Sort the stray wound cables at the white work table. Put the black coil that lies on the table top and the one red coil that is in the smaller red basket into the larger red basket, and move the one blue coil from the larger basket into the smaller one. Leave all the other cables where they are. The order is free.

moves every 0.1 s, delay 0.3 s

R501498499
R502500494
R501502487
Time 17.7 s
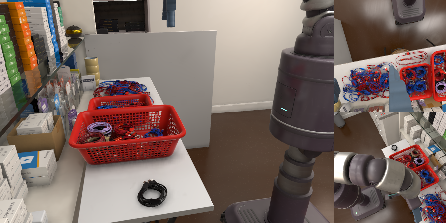C524 R501526544499600500517501401116e553434521

R501505477500500501500
R500508468
R500510460499500502500
R499511454498499503500
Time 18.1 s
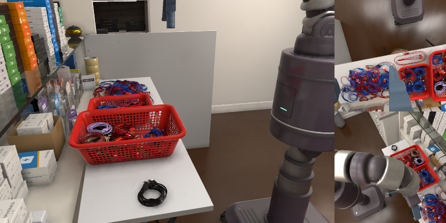C524 R501527541499600500517501401116e553433520

R499512450497499504500
R499513447497500505500
R499514448496500506500
R498513450496499507495
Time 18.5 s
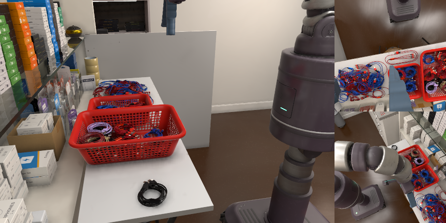C524 R500533523496600499518500402116e555431512

R498514448495499508500
R499514447495499508493
R498513449494499509500
R497514448494499510496
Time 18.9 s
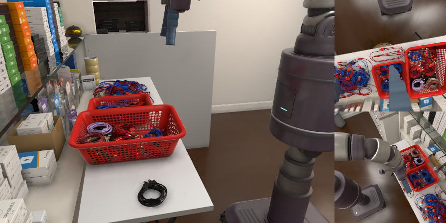C524 R499540501488599495518497402111e558430502

R497514449494498510500
R497514450494498509495
R497515449494499509500
R496514449494499510494
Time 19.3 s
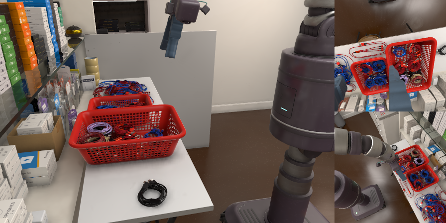C524 R498547479476596488520493402104e561432493

R498516448494499510500
R497516450494499510494
R497516450495499509500
R497516450495499509493
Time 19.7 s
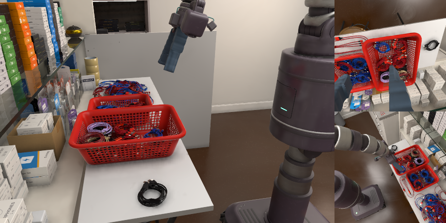C524 R497554456464591481524489403093e561436484

R496516450495498508500
R497517451495498507494
R498518452495499507500
R498519452496499506493e489528469
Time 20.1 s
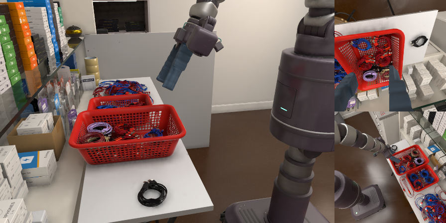C524 R496562435454585475526486405080e559444471

R497519452497499505500
R497520453497500505496
R497522453
R496522454498499502500
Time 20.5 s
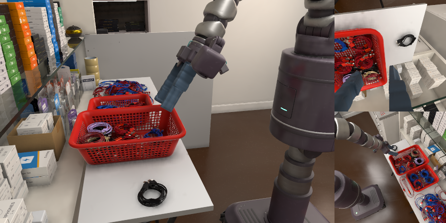C524 R494570416448580470529484406068e555454456

R495523455
R495525456
R494526458
R493529459
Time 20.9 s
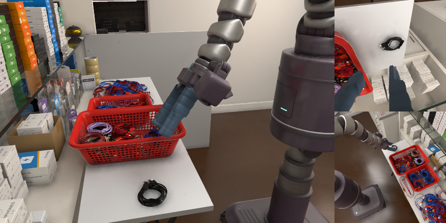C524 R493581393446578468530483406064e554465437

R494530465
R494530473499500501500
R493525482
R494519491
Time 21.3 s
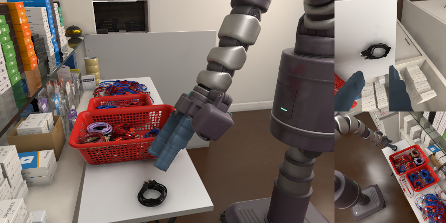C524 R490594374446578468530483406064e554478418

R496510496
hold
hold
R500498501
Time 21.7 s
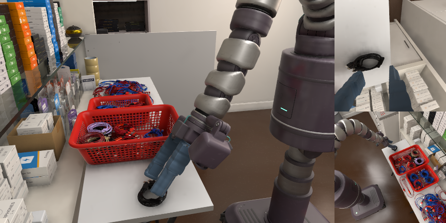C524 R488605368445577468530483406064e553491409

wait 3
R501497502
hold
R501497501
hold
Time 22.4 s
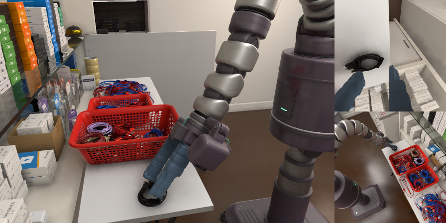C524 R487605367445577468530482406064e552492409

hold
R500498501500500500466
R500500502
R500503502
R500504502
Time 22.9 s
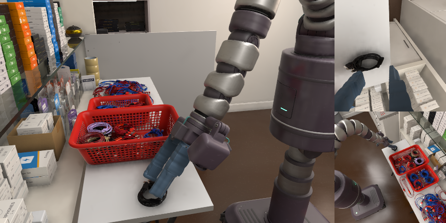C524 R488605367445577468530482406064e552492410

R501504502
R501504502
R501504502
R500504502
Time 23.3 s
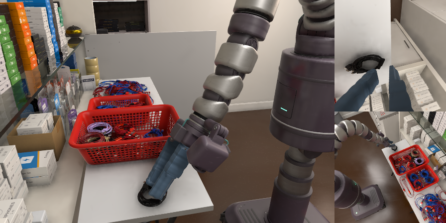C524 R487606368445577468530482406030e552493410

R501504502
R501504501
R501504501
R500504501
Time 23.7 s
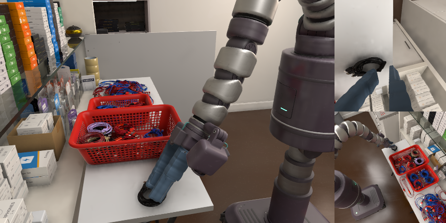C524 R487609368445577468530482406030e551496410

R500503501
R501502501
R501501501
R501501501
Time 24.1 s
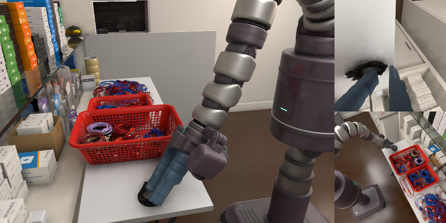C524 R487612368445577468530482406030e551498409

R501501501
R500500501
R500500501
R501501502
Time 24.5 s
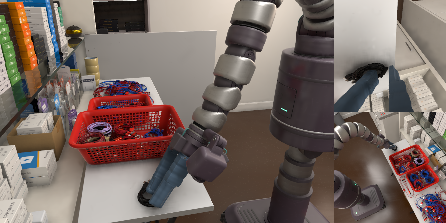C524 R487613368445577468530482406030e550500409

R501501501
R501501501
R501502501
R501502501
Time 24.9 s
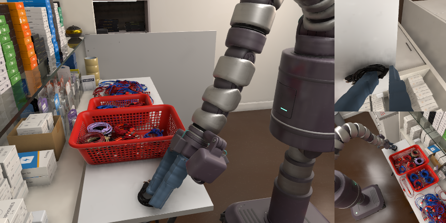C524 R487614368445577468530482406029e550501409

R501503501
R501503501
R500498501500500500500
R501498500
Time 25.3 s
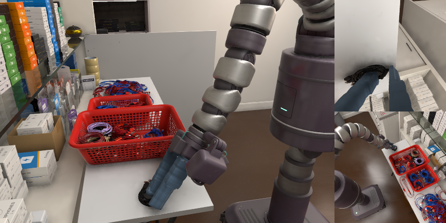C524 R487615368445577468530483406029e550501409

hold
hold
hold
hold
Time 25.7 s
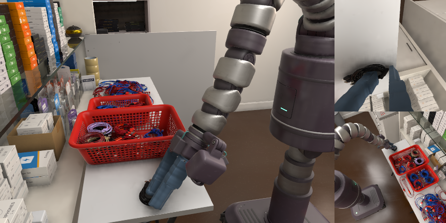C524 R487615368445577468530483406030e550501409

hold
R502498501
R502497501499500500470
hold
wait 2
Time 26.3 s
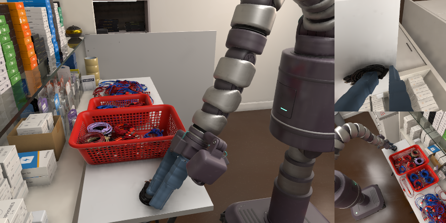C524 R487615368445577468530483406030e550501409

R500497501
hold
hold
hold
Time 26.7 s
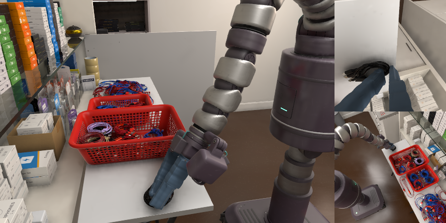C524 R487615368445577468530482406012e550501409

R501491501
R500482502
R499470504
R497462507
R495457513
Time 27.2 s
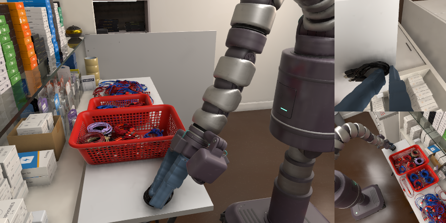C524 R487614368445577468530482406012e551500409

R491453519500502500500
R488455527
R485459533500503500500
R483467539501504500500
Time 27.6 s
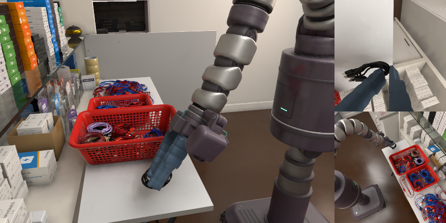C524 R486599371444576467530482406012e552487413

R480474542501504500500
R479481546500505500500
R478489549500505500500
R478499549501504500500
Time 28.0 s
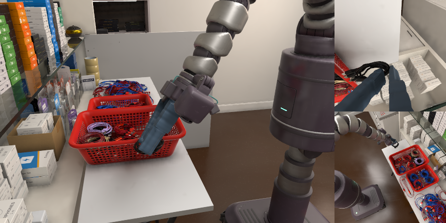C524 R480582384443576470526482405012e551472425

R479508548501504500500
R482519543500504501500
R484528537500504501500e481528530
R489533526
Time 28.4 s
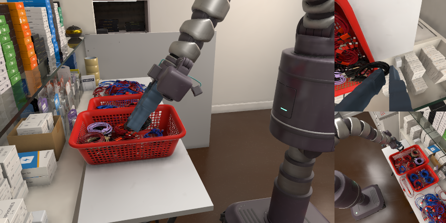C524 R470578405442577473521482404012e544468441

R494533517
R499527508
R502520503
R502509500
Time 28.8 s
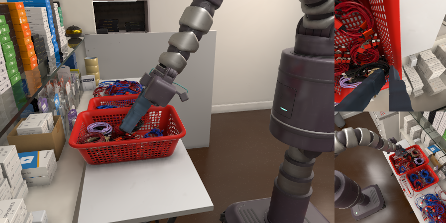C524 R462590420441577475516482403012e535479455

hold
hold
hold
hold
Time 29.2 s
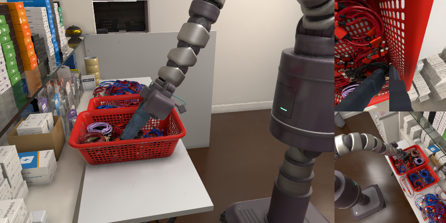C524 R462599422440577476516482403012e533488457

hold
R501498499
hold
hold
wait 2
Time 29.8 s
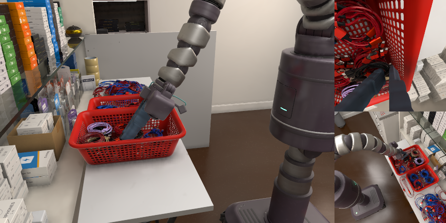C524 R462599422440577476516482403012e533487456

R501500500
R501503501
R501504501500501500500
R501504501
R501503500
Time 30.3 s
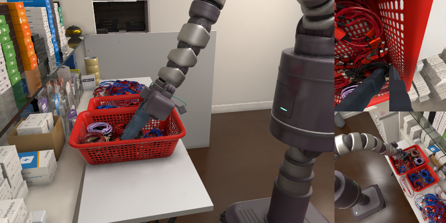C524 R462600422441577476516482403012e533488456

R501502500
R501501500
R501501501
R501501501
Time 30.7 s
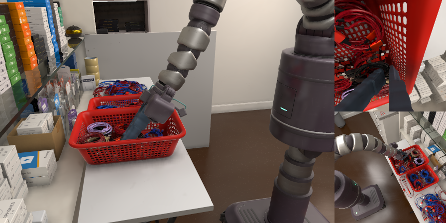C524 R462602422440577476515482403012e533490456

R501498500
hold
hold
hold
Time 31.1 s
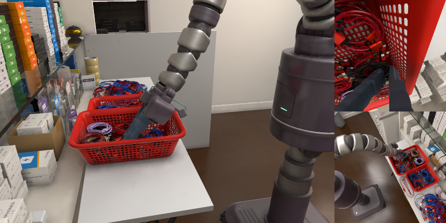C524 R462603422440577476515482403012e533491456

R501498501
hold
R501498501500500500514
R501497500
R501496500
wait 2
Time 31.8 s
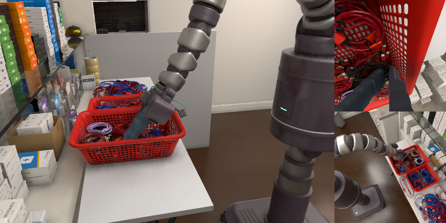C524 R462603422440577476515482403013e533490456

R501498501
hold
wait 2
R500491501
R500483503
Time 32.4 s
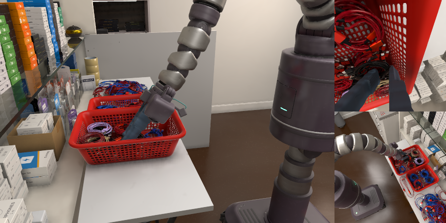C524 R462602422440577476515482403027e533490456

R500474509
R498470517500501500500
R495468529499504500500
R494471540499508500505
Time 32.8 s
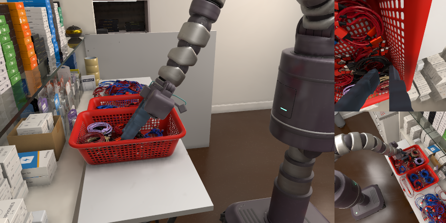C524 R462598423440577477515482403027e533487456

R493477546498511500500
R492482549498514499504
R493489550498516499500
R494493548498517499500
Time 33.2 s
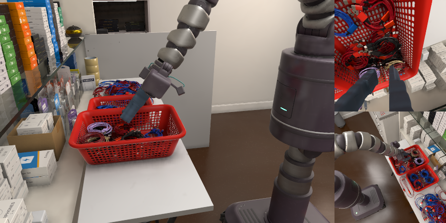C524 R460586437438576481507481402031e535476464

R495495547498517499500
R495495546499517499500
R495497548499518499500
R495499549498517500500e495503507
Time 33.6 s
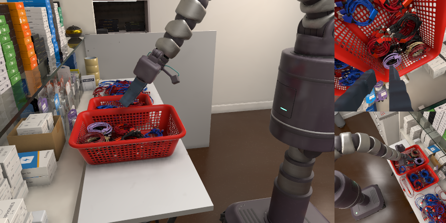C524 R457581458436577492485477404035e536471472

R494500551498515500500e495504513
R494500552499514500500e494505515
R495501546500510500500
R496501538500506500500
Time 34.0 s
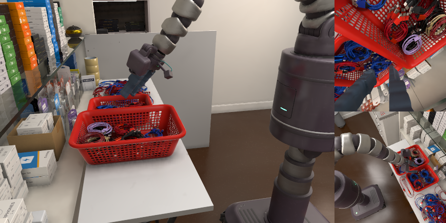C524 R454581479437577505461474412035e535470475

R497500529500504500500
R499500519
R500499509
hold
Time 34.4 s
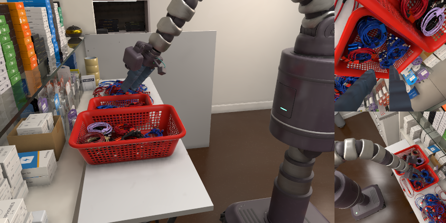C524 R451582498438578512450473418035e532472484

hold
hold
R500505500
R498513501
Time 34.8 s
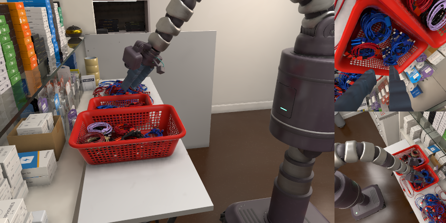C524 R450582502439578513449473418035e532472488

R497522502
R496526502
R496523502
R496515502
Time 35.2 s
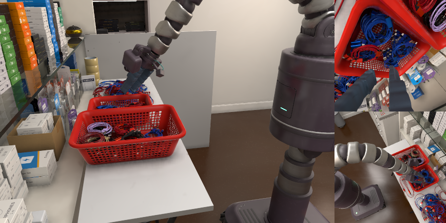C524 R449587502439578513449473418035e530475488

R499507501
R501502499
hold
hold
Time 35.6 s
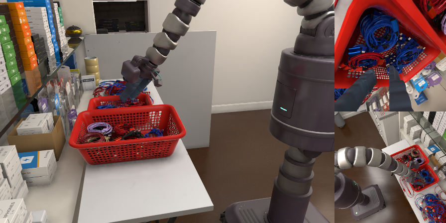C524 R447596503439578513449473418035e527484490

hold
hold
R502502499500500501500
R503507497499500501500
R504512497499500501500
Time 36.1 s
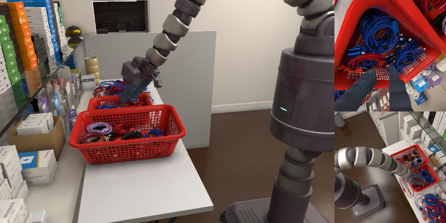C524 R447596503438578513449473418035e527485490

R502513499499500502500
R501510500
R500507500
R500503499
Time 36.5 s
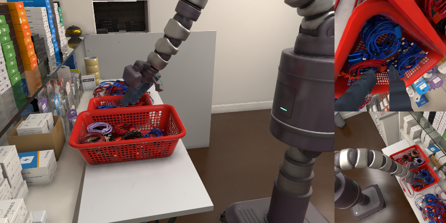C524 R448600502438577512449472418035e527488492

R501501499
hold
R502500499500500500465
hold
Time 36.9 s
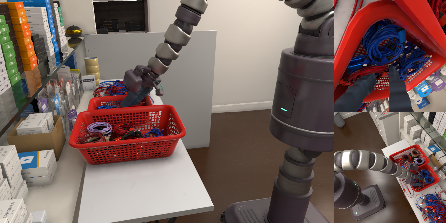C524 R448604502437576511450471419035e526492493

R501499500
hold
hold
hold
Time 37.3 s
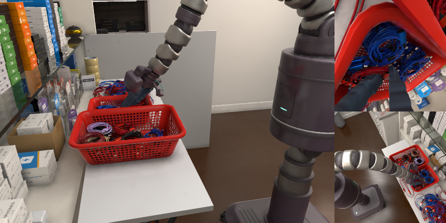C524 R448605502437576511450471419018e526493493

hold
hold
R501491498
R501482497
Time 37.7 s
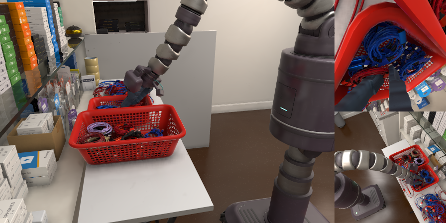C524 R448605502437577512450471419017e526493493

R501471492
R501464486
R503463474501498500500
R505465463502495501500
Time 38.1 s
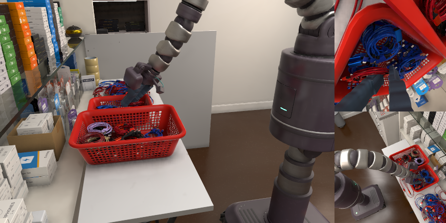C524 R449600501437576511450471419016e527490493

R506473455502492501500
R507482450503490501500
R506488448504488502500e508493475
R507492446504486503500e506498478
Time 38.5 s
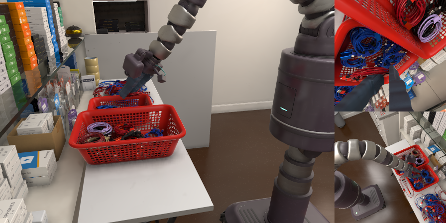C524 R450585488435576510454472416016e531476482

R509498446504486503500e505503476
R509503446504485502500e504506474
R508506447504486502500e503509472
R507507447503487502500
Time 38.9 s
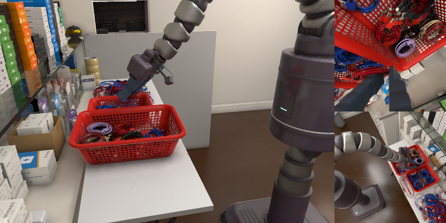C524 R453581466432573502471476407016e535472470

R508510448503489502500
R508513450503490502500
R507515456501493502500
R506516464500495501500
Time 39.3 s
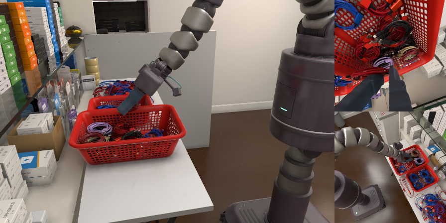C524 R457585443430571493490482402016e537476457

R505516477
R503513488
R501506496
hold
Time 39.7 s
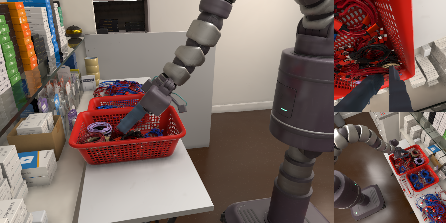C524 R459593424430570489500484401016e538483442

hold
hold
hold
hold
hold
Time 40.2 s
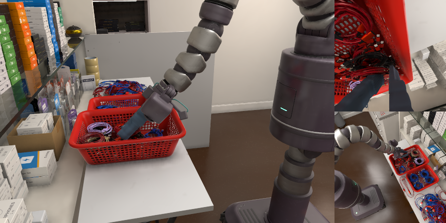C524 R460596422430570488500484401016e538487439

R501498501
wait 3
R501500501
R501503501
R500504501
R501504501
R501503501
R501502500
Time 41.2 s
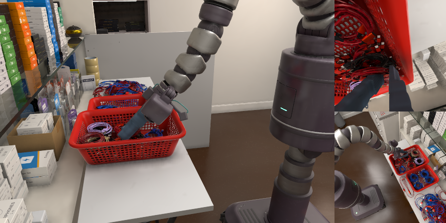C524 R460597423430570488500484401016e538488439

R501498500
hold
hold
hold
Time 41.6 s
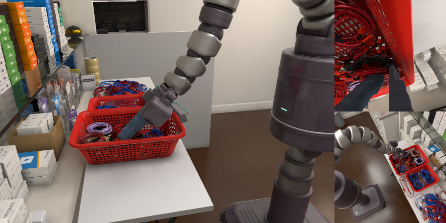C524 R459598423429570489500485401016e538489438

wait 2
R501497500500500500516
R501496500
R501496501
R501497501
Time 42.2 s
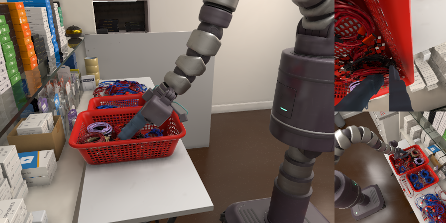C524 R459598423430570488500484401016e538489439

hold
hold
hold
hold
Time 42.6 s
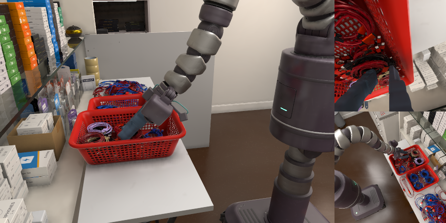C524 R460597422430570488500484401032e538488439

R501492502
R502485503
R505478509500501500500
R507476515500504500500
R509481519501509501500
R510489521501513501500
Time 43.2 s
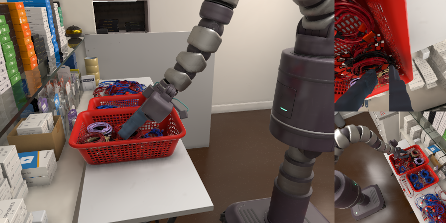C524 R460595423430570488500484401032e539486439

R509493521501515502500
R508495520501516501500
R509497519500517500500
R509498517498517498497
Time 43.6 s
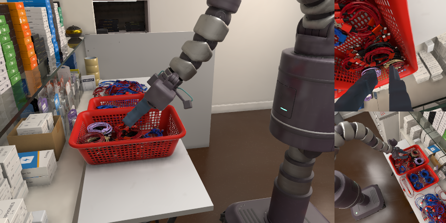C524 R463587430428569497489484402032e544479437

R508499516497516496500
R508499515496515495500
R509501515495514493500
R509502515495513492500
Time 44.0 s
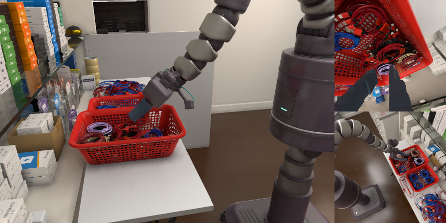C524 R467586438430570513466483407032e548478430

R509502515495512492500
R510502514495512492500
R510502515496510492500
R510503516497509493500
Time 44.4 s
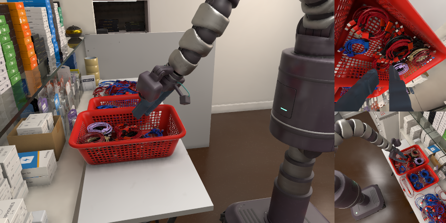C524 R469587443439577521448482417029e543474436

R509503515498506496500
R507502513499504498500
R504500508
R502499503
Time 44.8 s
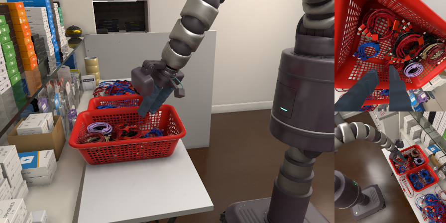C524 R474589450455586524431484429029e539473446

hold
hold
R498504499
R497511498
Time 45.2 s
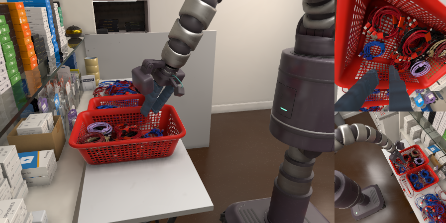C524 R476590454457587525429485432029e539473449

R496519497500498500500
R496525497500497500500
R498531499
R500534500500498501500
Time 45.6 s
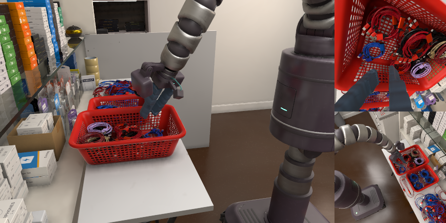C524 R475593453457587525429485432029e537475447

R501530501
R503524501
R502516500
R501511500499500500500
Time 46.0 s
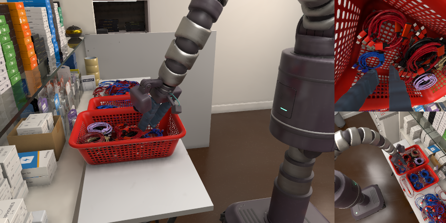C524 R473606452457587524431485429029e534486444

hold
R501501500
R501501500499500500472
hold
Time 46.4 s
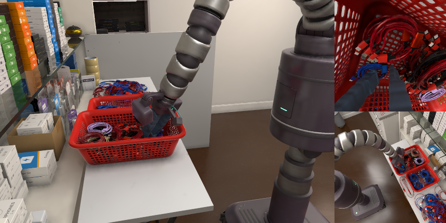C524 R473615452456587524431485429029e532494443

hold
hold
hold
hold
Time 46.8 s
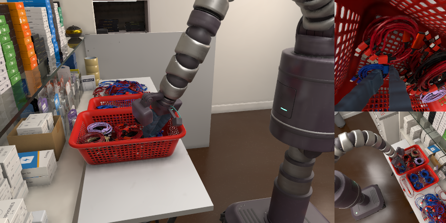C524 R473615452457587524431485429017e532494443

R501492501
R501482501
R501470502
R501462502501499500500
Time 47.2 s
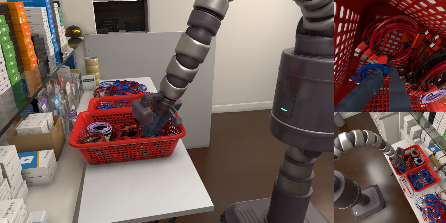C524 R473615452457587523431484429016e532494443

R500454503501499502500
R497450507500499504500
R493453514500499506500
R490462522500498507500
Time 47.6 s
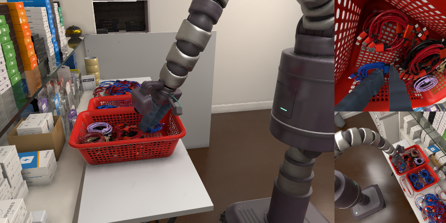C524 R473604452456587523432484429015e535484445

R484472533500498508500
R480482541501498508500
R479494545501497505500
R480502547501497501500
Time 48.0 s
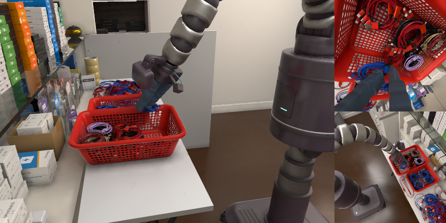C524 R470585458447582522435478427015e539470452

R482510542501497499500
R486518533501498498500
R490525523501499499500
R494528513500499500500
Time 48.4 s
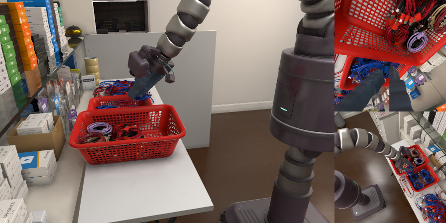C524 R461582477441578521440475424015e536469467

R499525504
R502519500
R502509498
hold
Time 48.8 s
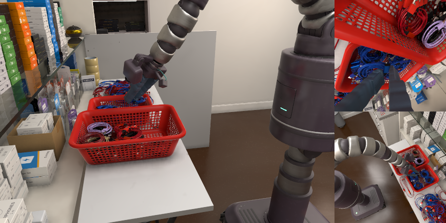C524 R455592488443580520441477423015e530479475

R501498500
hold
hold
hold
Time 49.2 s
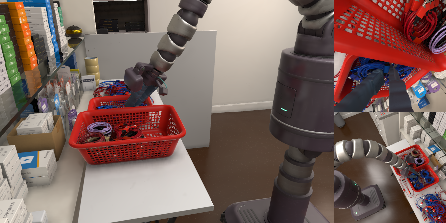C524 R455598488443579520441477423015e529484476

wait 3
R501500499
R500502499
R500503499
R500503499
R500503499
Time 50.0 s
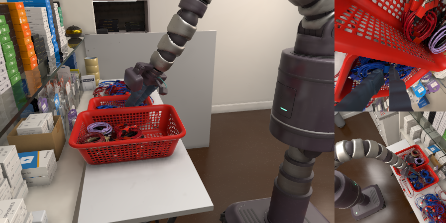C524 R455598488443579520441477423015e529484475

R500503499
R501502500
R501501500
R501501500
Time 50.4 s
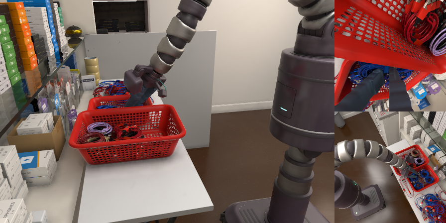C524 R455600487443580520441477423015e528486475

R501502500
R501498500
hold
hold
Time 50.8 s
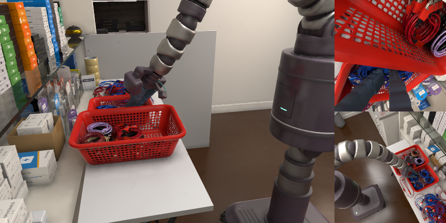C524 R455601487443579520441477422015e528487475

hold
hold
hold
R501497500500500500511
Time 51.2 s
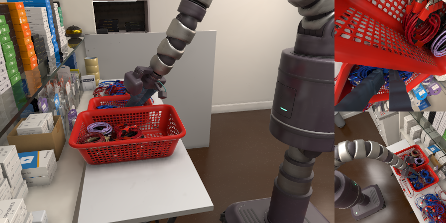C524 R455601487443579520441477423015e528487475

R501496500
R501496500
hold
hold
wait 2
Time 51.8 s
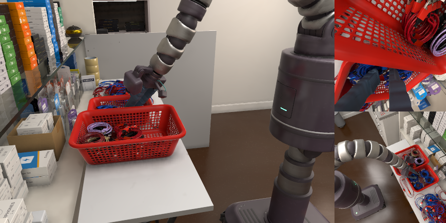C524 R455600487443580520441477423026e528486475

hold
R502491500
R504483499
R508474499
R512467500500500500532
R518460500500500501500
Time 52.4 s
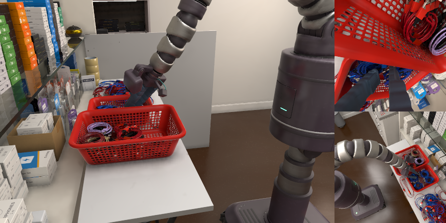C524 R455599487443579520441477422026e528485475

R521457499500500501540
R521459499501500501525e523465501
R519466500
R515475500500501500500
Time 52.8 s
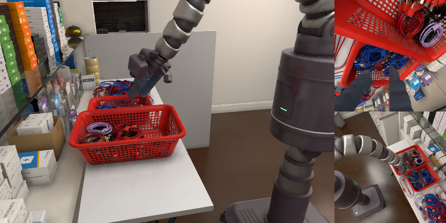C524 R460583487441578519442475422054e534473476

R511482501
R507492500
R503497500
hold
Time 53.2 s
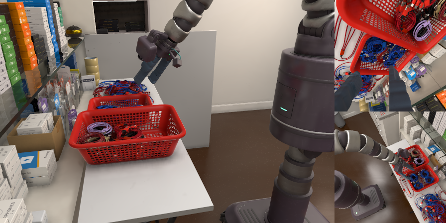C524 R467570487440577520442475423070e544459477

hold
hold
R501498500
hold
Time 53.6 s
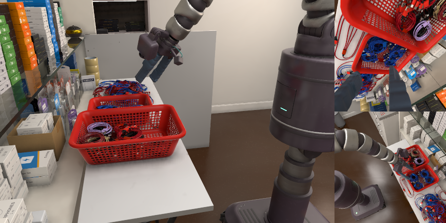C524 R468569487440578520442475423070e545457476

hold
hold
hold
hold
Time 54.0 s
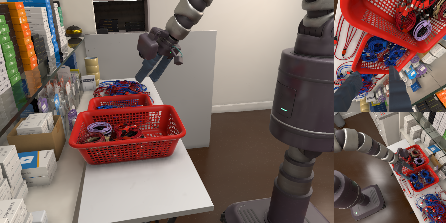C524 R468569487440578520442475423070e545457476

hold
hold
hold
hold
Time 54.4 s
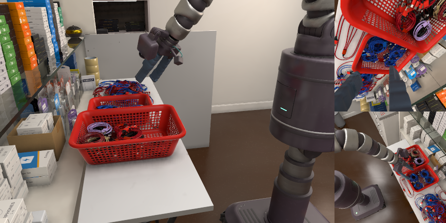C524 R468569487440578520442475423070e545457476

done
